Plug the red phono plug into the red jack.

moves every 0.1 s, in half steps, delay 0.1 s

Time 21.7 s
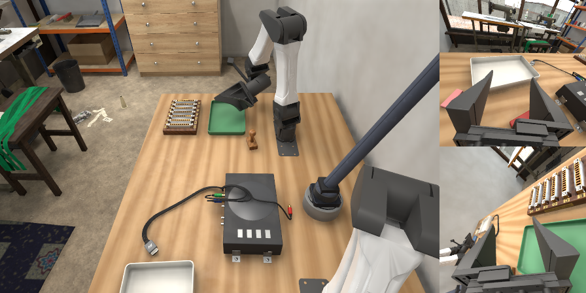C543 R492636460423524441467564570075 L491638281411522540540496592075

hold
R502498488505492504500
R504494468514478509495
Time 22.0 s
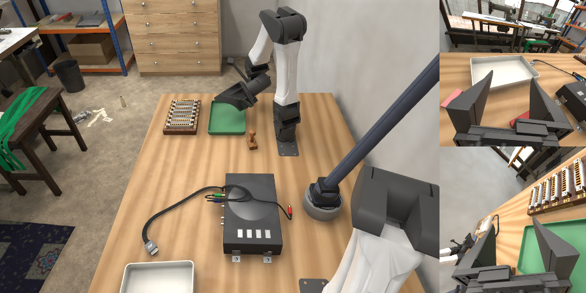C543 R492636459423524440465563570075 L491638281411522540540496592075

R509492442528460516500
R510488419539442522496
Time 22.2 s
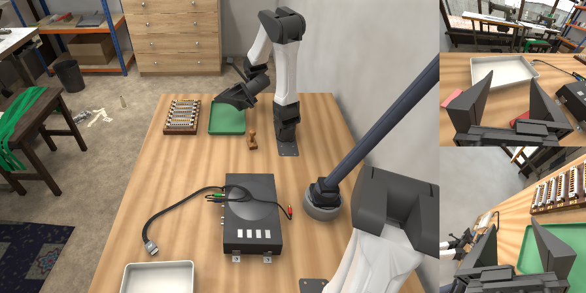C543 R493635454430525434454555570070 L491638281411522540540496592075

R512486407546432526500
R511486403547428529497
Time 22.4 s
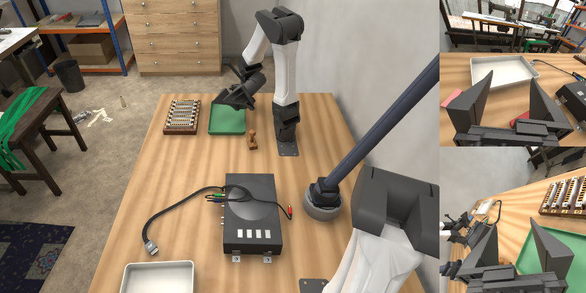C543 R494634442448533421429535561063 L491638281411522540540496592075

R516488408547428530500
R523492413546426534496
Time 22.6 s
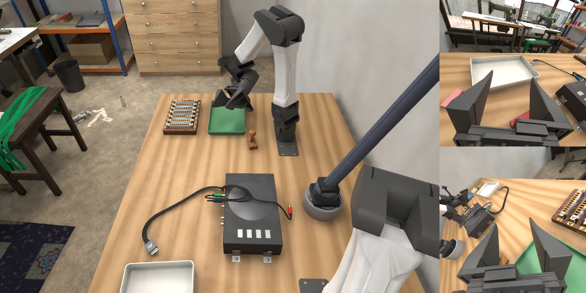C543 R495633435460539417417523550063 L491638281411522540540496592075

R531494420540426537500
R535494425537426540497
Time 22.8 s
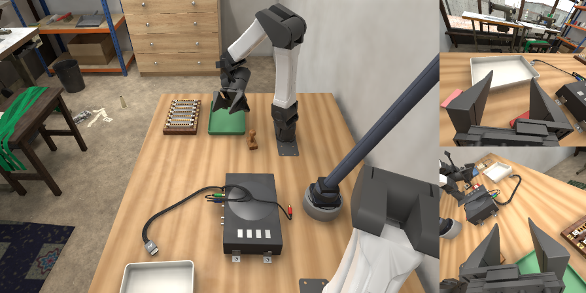C543 R498632427476547415405506530059 L491638281411522540540496592075

R538492430535426541500
R541492436532426544497
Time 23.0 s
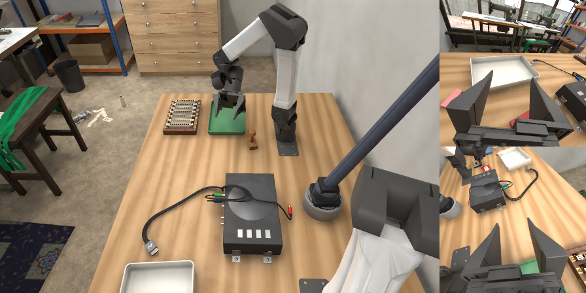C543 R501632420491555417401490504056 L491638281411522540540496592075

R541492440527424545500
R542494444525424546496
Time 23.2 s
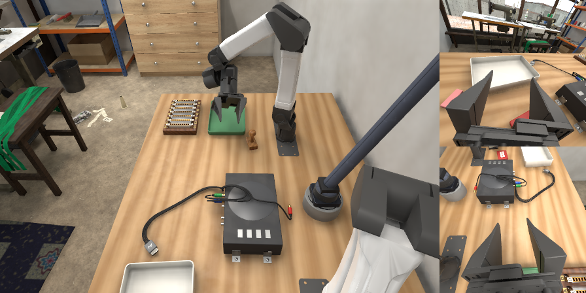C543 R505631414503562422405476478053 L491638281411522540540496592075

R541496446521424549500
R542498451519424551497
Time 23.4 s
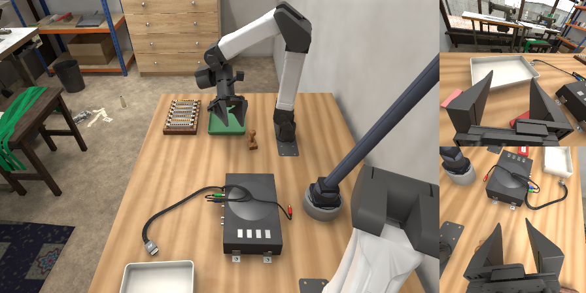C543 R509631409512569429420464452049 L491638281411522540540496592075

R539500454514424551500
R538500456512424553496
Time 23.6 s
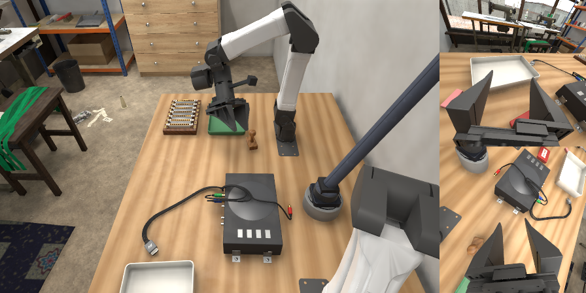C543 R513631404517575436441456432046 L491638281411522540540496592075

R537502458509424554500
R535506457505426554497
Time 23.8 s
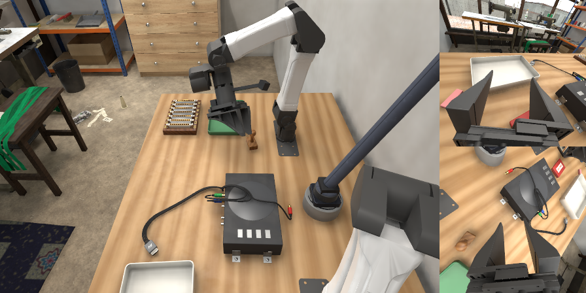C543 R517631400518581444470450419042 L491638281411522540540496592075

R531508458501426555500
R532506456499426554496
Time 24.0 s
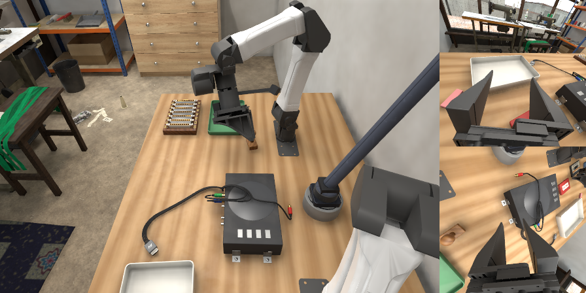C543 R520632395517584449501448415039 L491638281411522540540496592075

R532506456496428556500
R532510454494426557497
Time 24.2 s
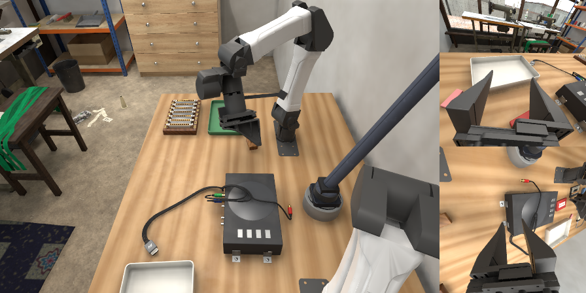C543 R523633390512587452539451422032 L491638281411522540540496592075

R534512454492426554500
R539514452496424551496
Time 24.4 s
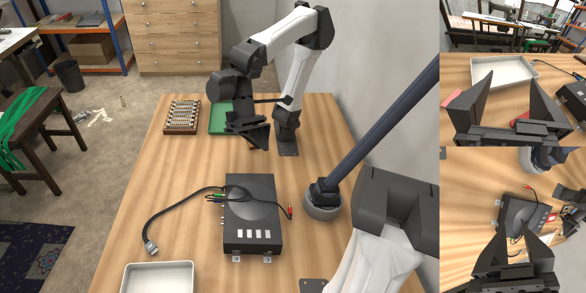C543 R526634386509587452559457432032 L491638281411522540540496592075

R543516447496424549500
R546520444496422549496
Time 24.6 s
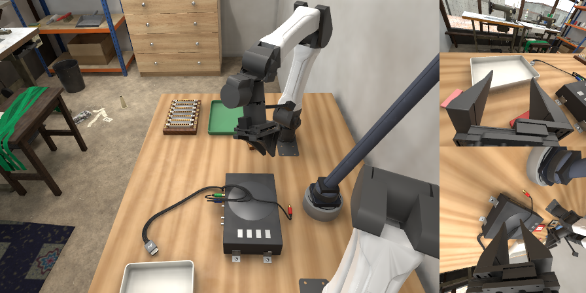C543 R530635381506588453581468451028 L491638281411522540540496592075

R550528439497424547500
R550542432500426544500
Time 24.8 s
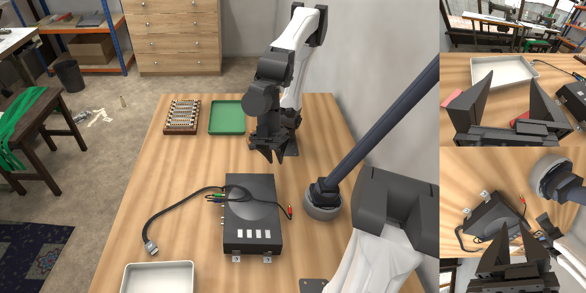C543 R534637375504588453595483475024 L491638281411522540540496592075

R546556433501440536500
R536568442501460523500
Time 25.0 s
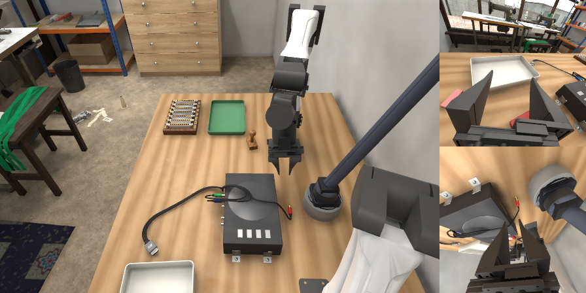C543 R539642368502589454600496497024 L491638281411522540540496592075

R525564456500478513500
R515552469
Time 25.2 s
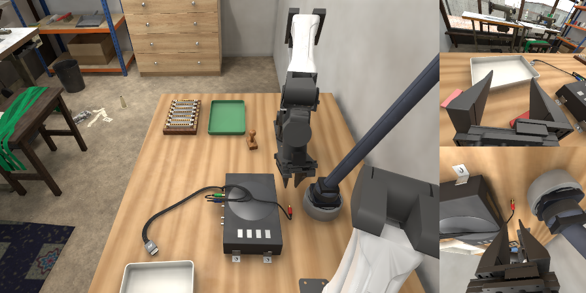C543 R541649363502589454600501505024 L491638281411522540540496592075

R508532482
hold
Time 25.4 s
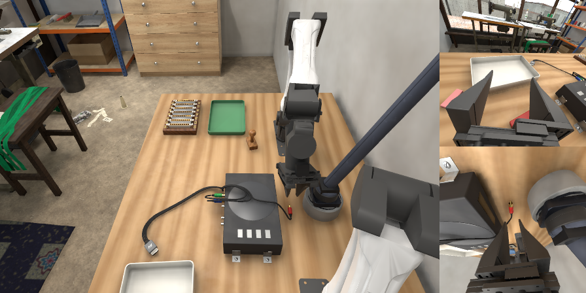C543 R542652361501589454600502506024 L491638281411522540540496592075

R503506499502500501500
hold
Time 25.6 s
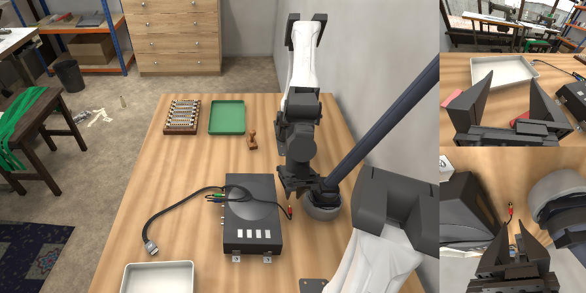C543 R542653360501589454600502506024 L491638281411522540540496592075

R500504500
R497508497
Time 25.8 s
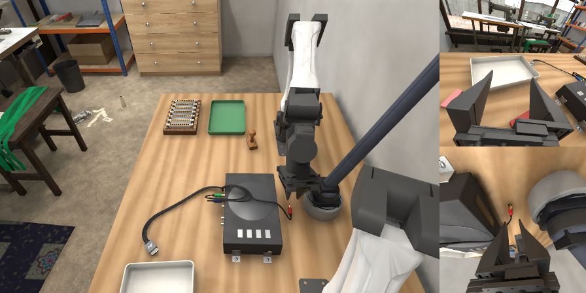C543 R542653360501589454600502506024 L491638281411522540540496592075

R496518494
R495530490500498500500
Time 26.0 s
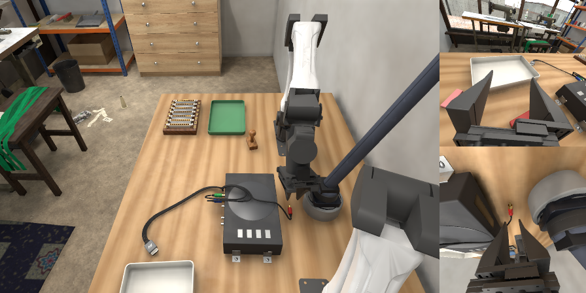C543 R542654360501589454600502506024 L491638281411522540540496592075

R494540485
R495542484503498499500
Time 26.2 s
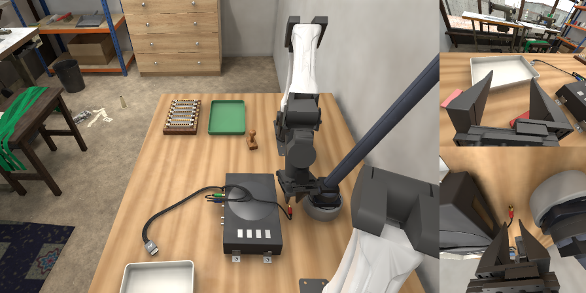C543 R542658358502589454600502507024 L491638281411522540540496592075

R501538485502496501500
R504530489
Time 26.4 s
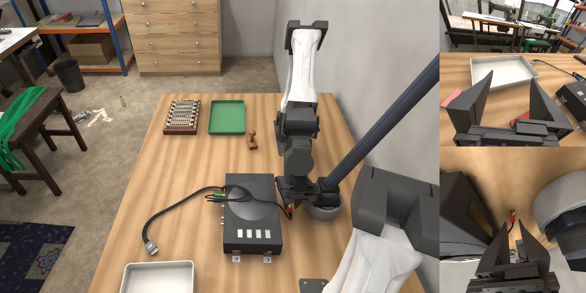C543 R542661357502589455600501508024 L491638281411522540540496592075

R501522492500500500500
R502514494
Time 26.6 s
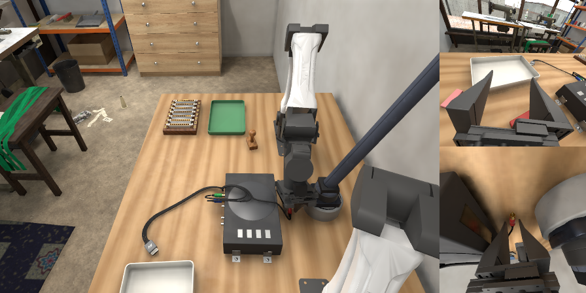C543 R542663356502589455600502508024 L491638281411522540540496592075

hold
hold
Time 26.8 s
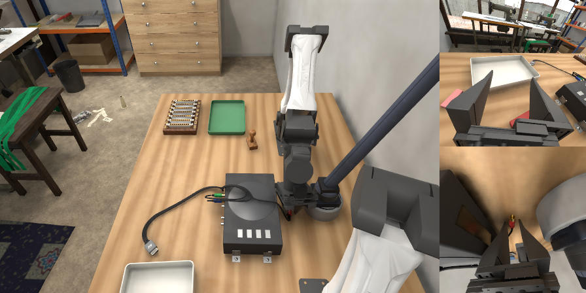C543 R542664355502589455600502508024 L491638281411522540540496592075

R502508501501500498476
hold
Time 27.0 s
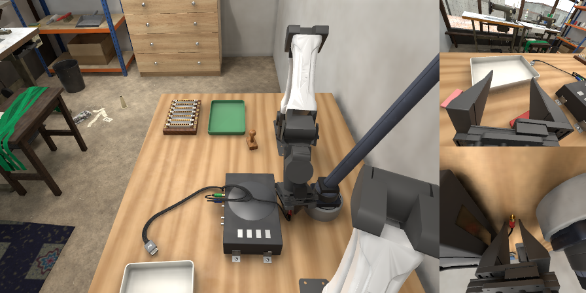C543 R541664356502589454600502508022 L491638281411522540540496592075

hold
R505508504
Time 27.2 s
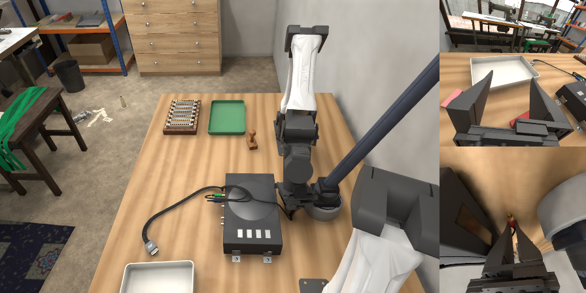C543 R541663355502589454600502508010 L491638281411522540540496592075

R505508504503500499500
hold
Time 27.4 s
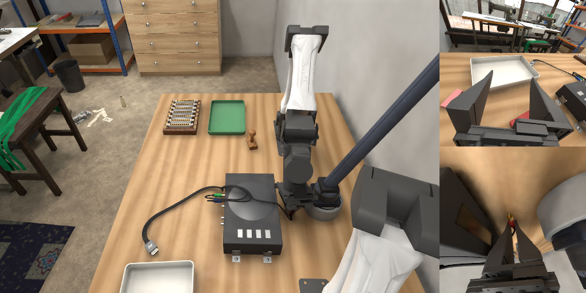C543 R542663355502589454600502508010 L491638281411522540540496592075

hold
R503504505
R504490508
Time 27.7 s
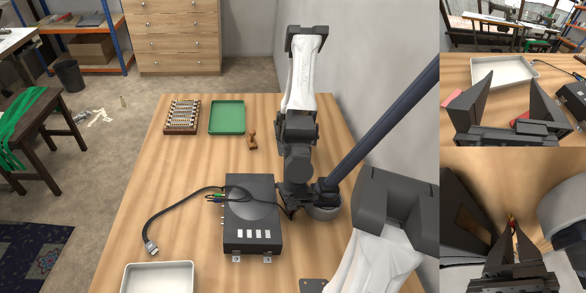C543 R541663355502589454600502508010 L491638281411522540540496592075

R506466508
R501430503
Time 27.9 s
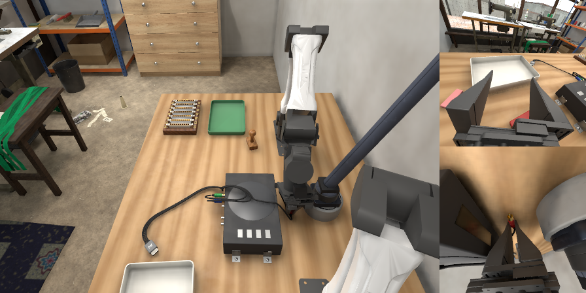C543 R542663356502589455600502508010 L491638281411522540540496592075

R494400494496504499500
R477396492493518496500
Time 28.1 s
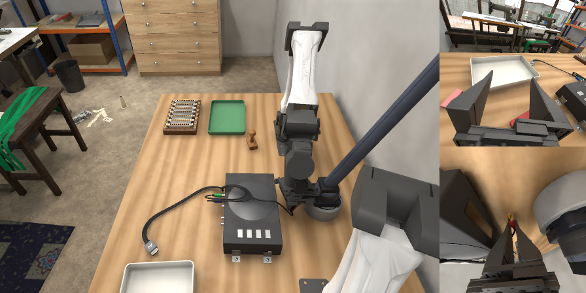C543 R541655357502590456600502508010 L491638281411522540540496592075

R458412494490534492500
R436444496489548490500
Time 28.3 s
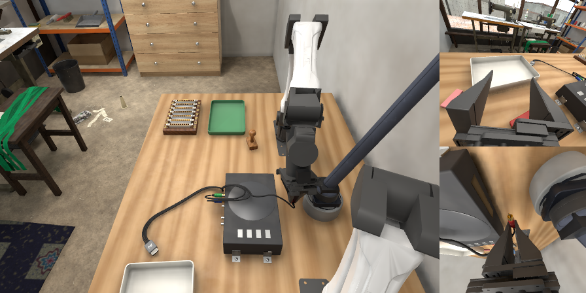C543 R537644355499588452600499497010 L491638281411522540540496592075

R425472492487556489500
R421488490487560487500
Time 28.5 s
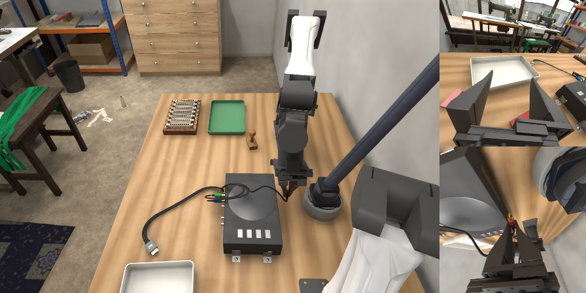C543 R532641355495587450599496483010 L491638281411522540540496592075

R419492490487562487500
R418494492489562488500
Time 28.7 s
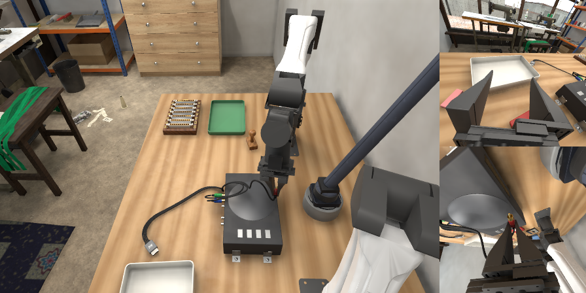C543 R525640354488585448593491464010 L491638281411522540540496592075

R418496494490562486500
R418500494492562487500
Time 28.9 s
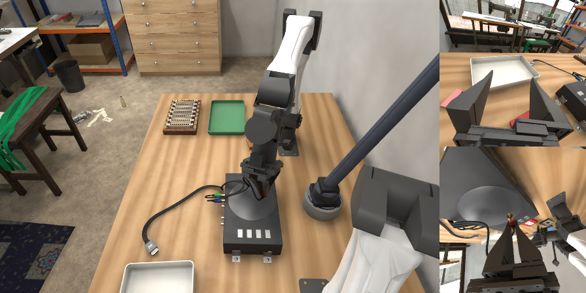C543 R517640354481584449583485446010 L491638281411522540540496592075

R418504494492562485500
R418506494494562485500
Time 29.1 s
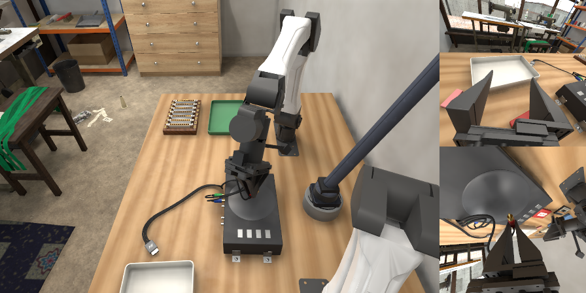C543 R509640353475583451569480430010 L491638281411522540540496592075

R415504495495562484500
R417506497497562484500
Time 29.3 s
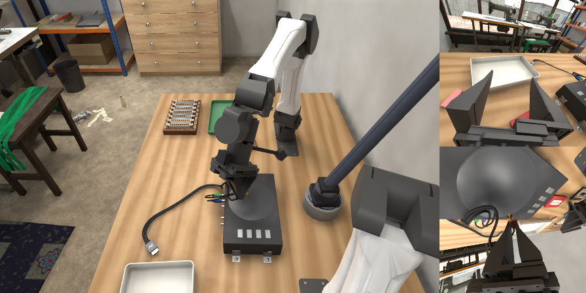C543 R502641353470584455552475418010 L491638281411522540540496592075

R418510500499562483500
R423522504506560483500
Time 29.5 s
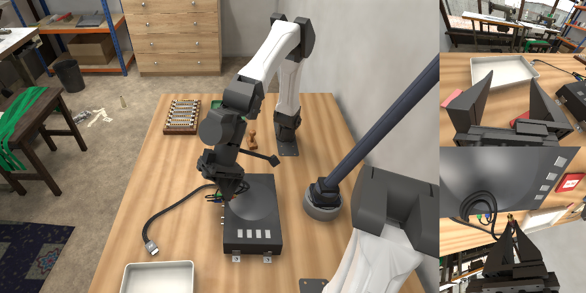C543 R494641353466585461532471410010 L491638281411522540540496592075

R430534506513554485500
R453550514522540491500
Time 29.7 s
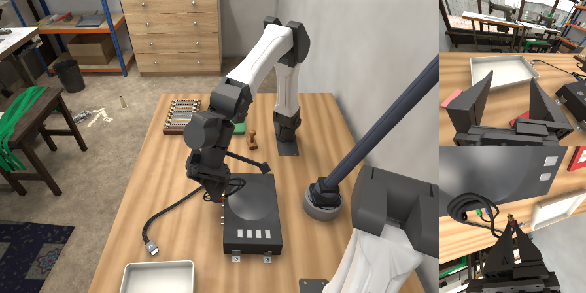C543 R485645353464589473507473404010 L491638281411522540540496592075

R477560518527524494500
R492554516526512498500
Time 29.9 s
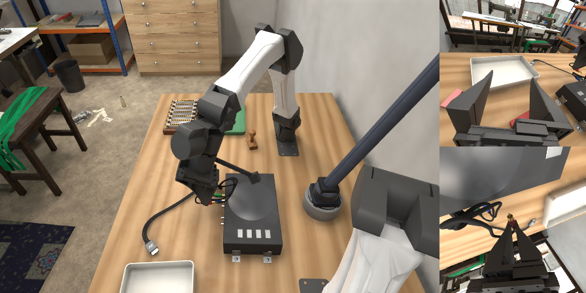C543 R483649354464591481500480402010 L491638281411522540540496592075

R497540509519504500500
R499520502510500501500
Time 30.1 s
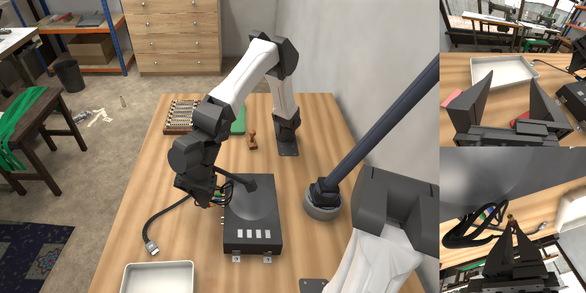C543 R483654356465593490496488401010 L491638281411522540540496592075

hold
R498504499
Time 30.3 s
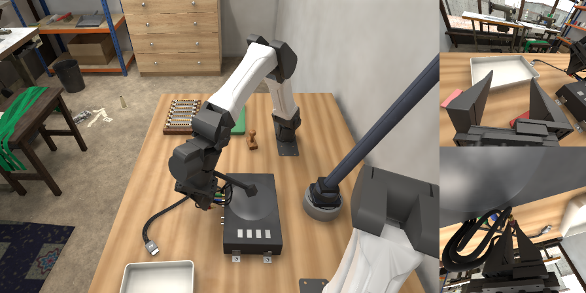C543 R483655356465593492497490401010 L491638281411522540540496592075

hold
R499504502
R507506511
R515508518504500501500
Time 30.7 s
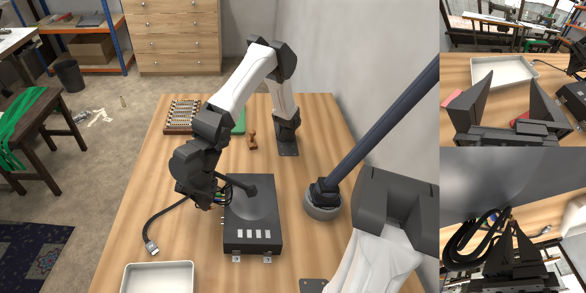C543 R483655356465593492497490401010 L491638281411522540540496592075

R521506520504500499500
R523506518
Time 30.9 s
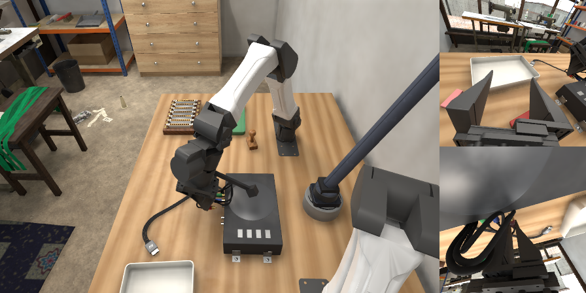C543 R484655356464593492497490401010 L491638281411522540540496592075

R526510517506498496500
R528510516
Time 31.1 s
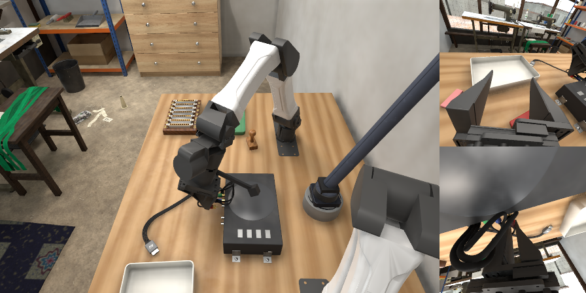C543 R485655357463592491497489401010 L491638281411522540540496592075

R527510515509498492500
hold
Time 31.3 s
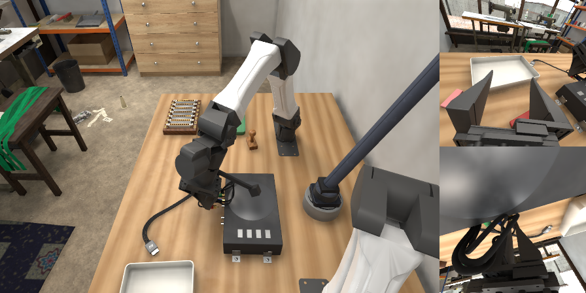C543 R485655357462592491497489401010 L491638281411522540540496592075

hold
R522508516
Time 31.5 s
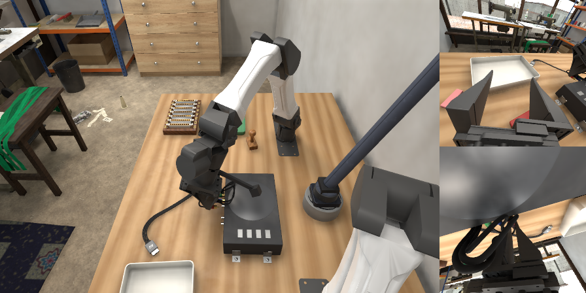C543 R486656357462592491497489401010 L491638281411522540540496592075

hold
R527510520509496491500
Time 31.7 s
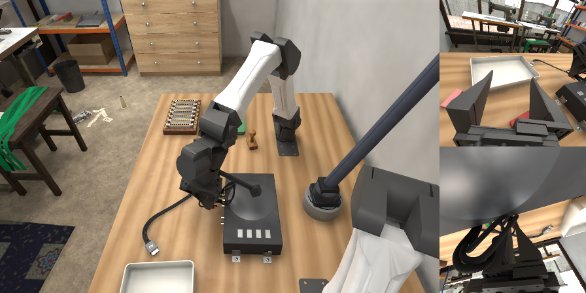C543 R486656357462592491497489401010 L491638281411522540540496592075

R532510525510494489500
R536510525509494486500
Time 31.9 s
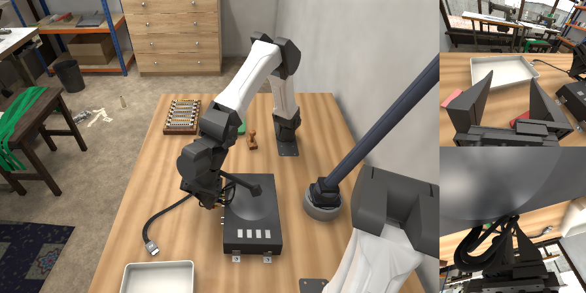C543 R486655357463592491498489401010 L491638281411522540540496592075

R539512522
hold
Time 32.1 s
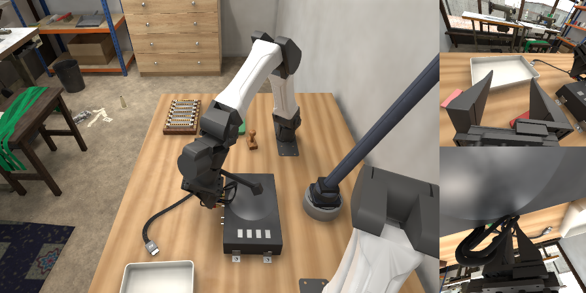C543 R487656357464593490498489401010 L491638281411522540540496592075

R531512521510496489500
hold
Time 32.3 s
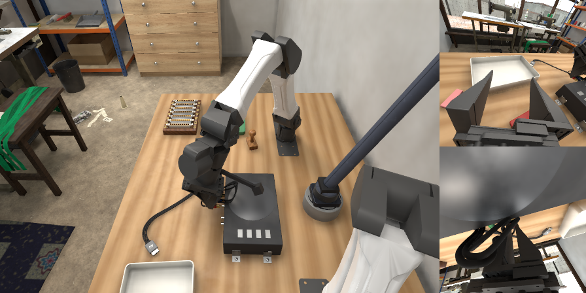C543 R487656357464593490499489401010 L491638281411522540540496592075

hold
R529510520510498489500
R528512522512498489500
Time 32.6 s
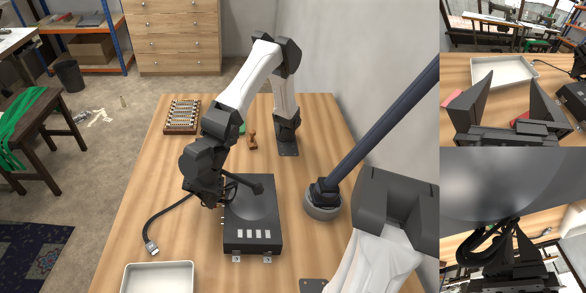C543 R487656357464593490499489401010 L491638281411522540540496592075

R533512522
R537512521
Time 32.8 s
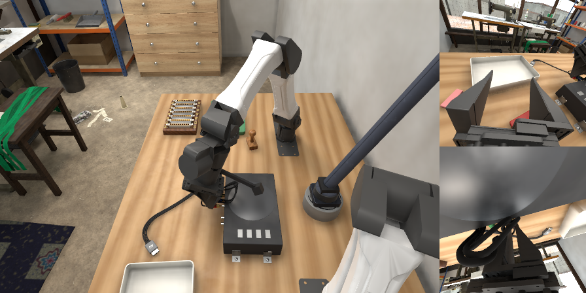C543 R487656357463593491499490401010 L491638281411522540540496592075

R543514523510498484500
R551514523510496482500
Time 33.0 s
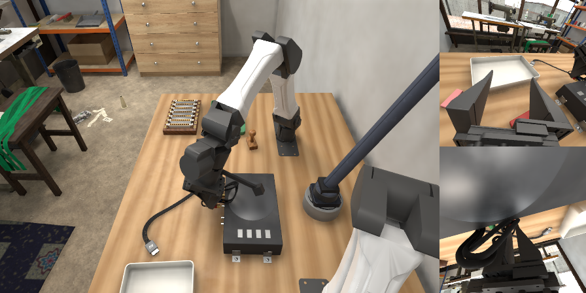C543 R488656357464593491498489401010 L491638281411522540540496592075

R558514523513494481500
R557514525513494481500
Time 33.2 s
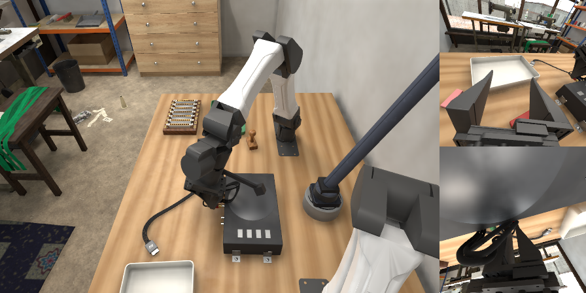C543 R489656357464593491498489401010 L491638281411522540540496592075

R555514525513494481500
hold
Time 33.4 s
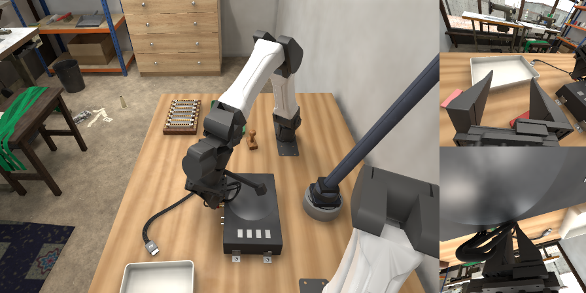C543 R490656357464593491498489401010 L491638281411522540540496592075

hold
R576516525514490471500
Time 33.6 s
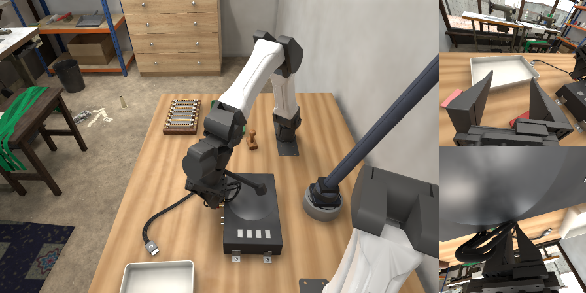C543 R490656357464593491498489401010 L491638281411522540540496592075

R599520527515486461500
R625524531516484451500
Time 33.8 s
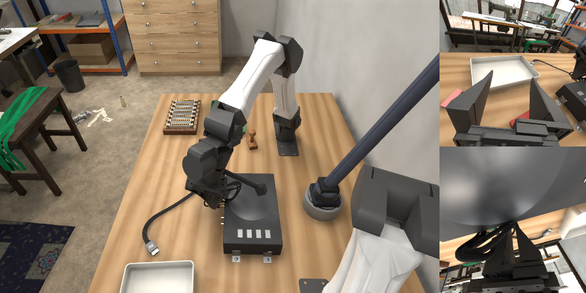C543 R490656357465593491498490401010 L491638281411522540540496592075

R650528536520480441500
R679528545521478431500
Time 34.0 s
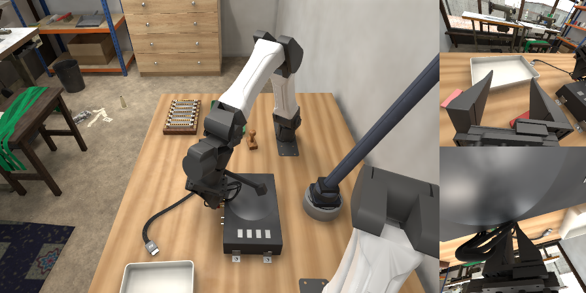C543 R491656357465593491498489401010 L491638281411522540540496592075

R706528552525476420500
R733528561526474410500
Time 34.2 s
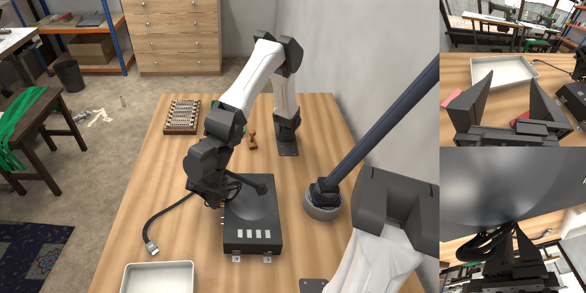C543 R491656357466593490498489401010 L491638281411522540540496592075

R754526568529472400500
R757528569528470398500
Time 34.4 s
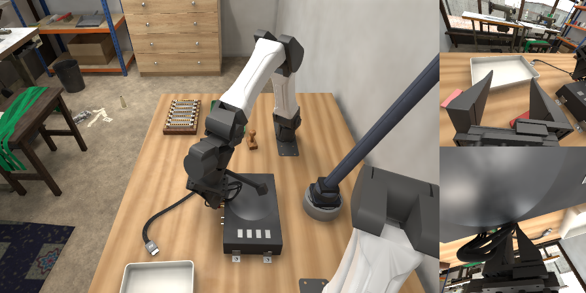C543 R492656357466593489498487401010 L491638281411522540540496592075

R755528570527470399500
hold
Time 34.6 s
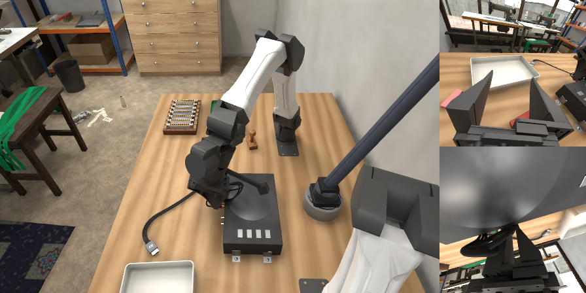C543 R493656357465593486500485401010 L491638281411522540540496592075

hold
R724530562529474408500
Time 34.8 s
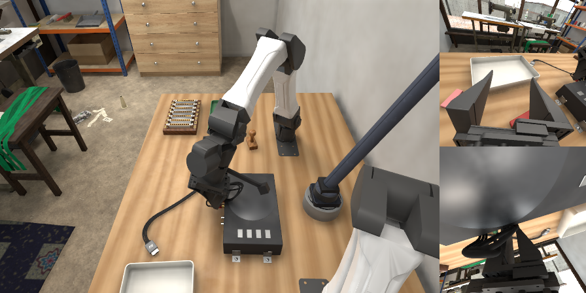C543 R492656357465593486499485401010 L491638281411522540540496592075

R696528551525476420500
R668528541521478431500
R638526534519482443500
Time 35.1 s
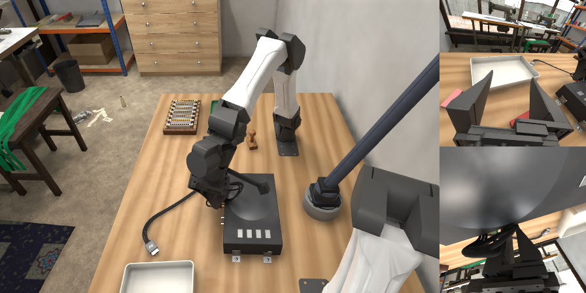C543 R492656357465593487499485401010 L491638281411522540540496592075

R609522526515486456500
R578516520511490468500
R547512516507494479500
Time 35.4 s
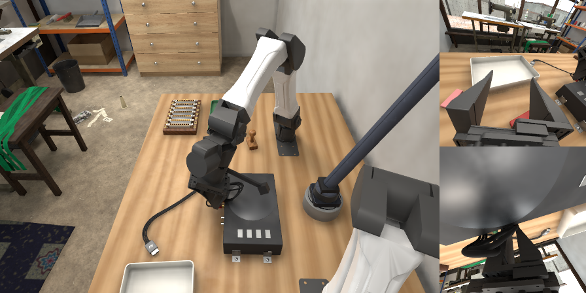C543 R491656357464592487499486401010 L491638281411522540540496592075

R515504511503498491500
R486496510501504503500
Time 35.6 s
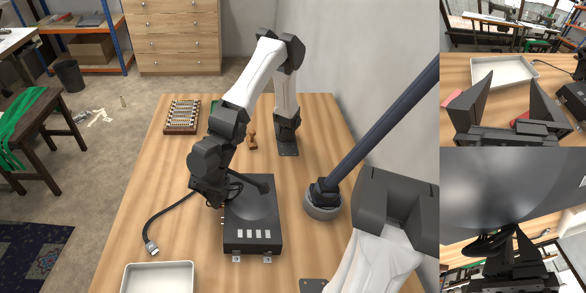C543 R490655357462592487498485401010 L491638281411522540540496592075

R460488508498508512500
R459486503497508514500
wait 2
R480492502500504506500
R498500499499500502510
R500500500500500500506
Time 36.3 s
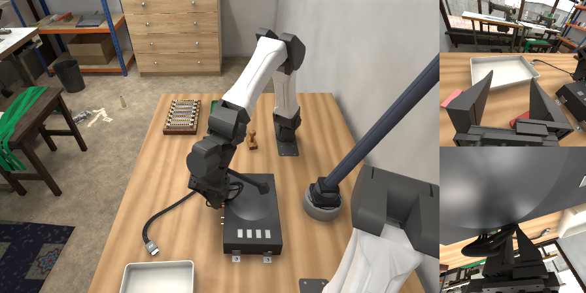C543 R490656357463592488498486401010 L491638281411522540540496592075

hold
hold
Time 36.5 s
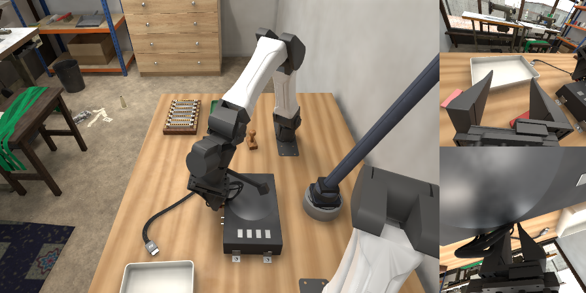C543 R490655357462592486498484401016 L491638281411522540540496592075

R502500507
R508484509
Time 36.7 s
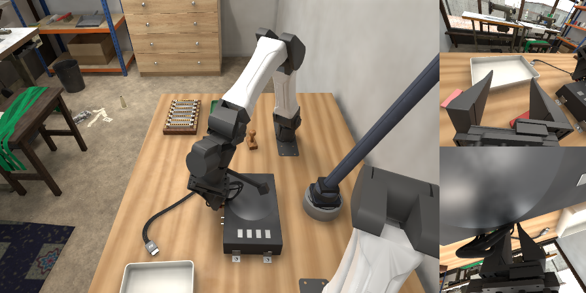C543 R490655357462592486498484401016 L491638281411522540540496592075

R510462514502502501516
R508430513494500506500
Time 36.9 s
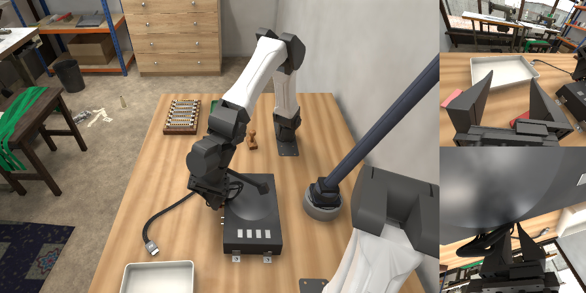C543 R490654357462592487498485401016 L491638281411522540540496592075

R507406511485500512528
R501400509480500515500
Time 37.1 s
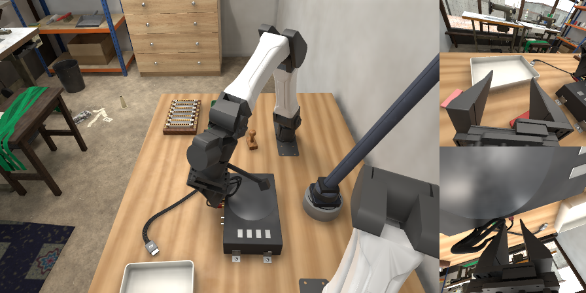C543 R490647358459590483498481402042 L491638281411522540540496592075

R496410507480500515507
R495434503484498511500
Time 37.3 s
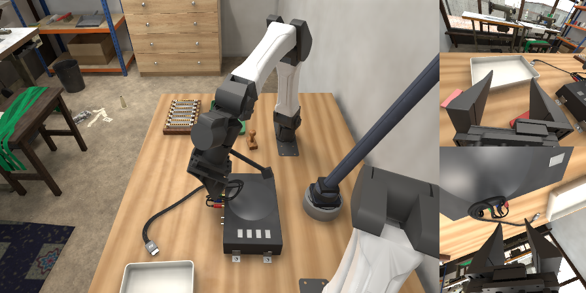C543 R490637358454586477499473404052 L491638281411522540540496592075

R494452500489500509500
R496472501492500506500
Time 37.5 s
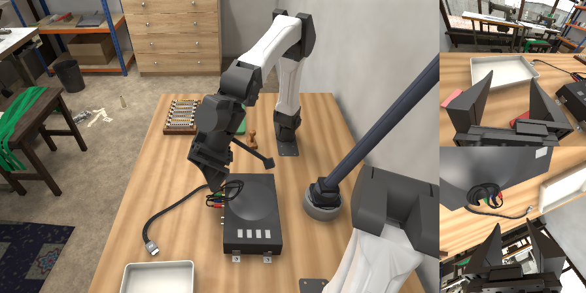C543 R489631358451583473501469405053 L491638281411522540540496592075

R497484501
hold
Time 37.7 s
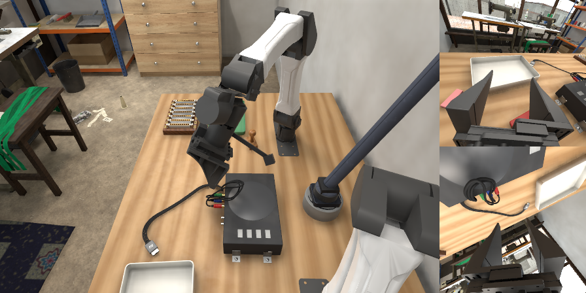C543 R489629358450581471501467406053 L491638281411522540540496592075

hold
hold
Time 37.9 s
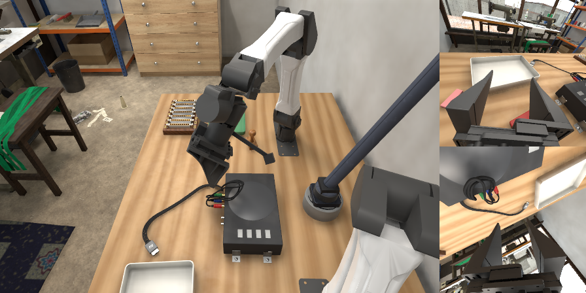C543 R489629358450581471501467406053 L491638281411522540540496592075

hold
hold
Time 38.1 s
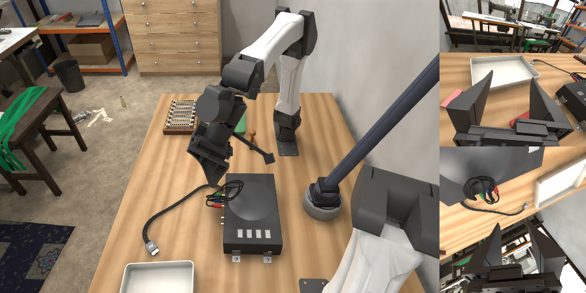C543 R489629358450581471501467406053 L491638281411522540540496592075

hold
hold
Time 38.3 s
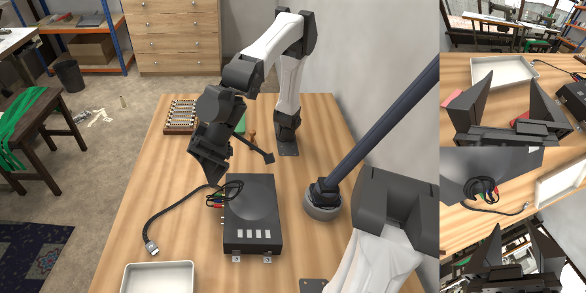C543 R489629358450581471501467406053 L491638281411522540540496592075

hold
hold
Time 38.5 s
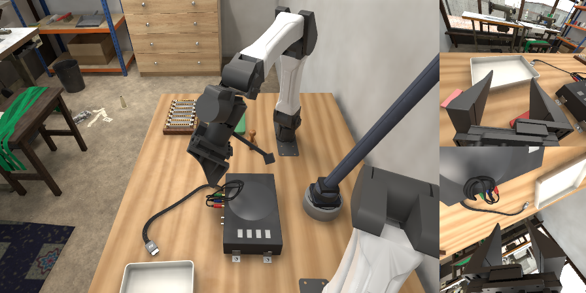C543 R489629358450581471501467406053 L491638281411522540540496592075

done
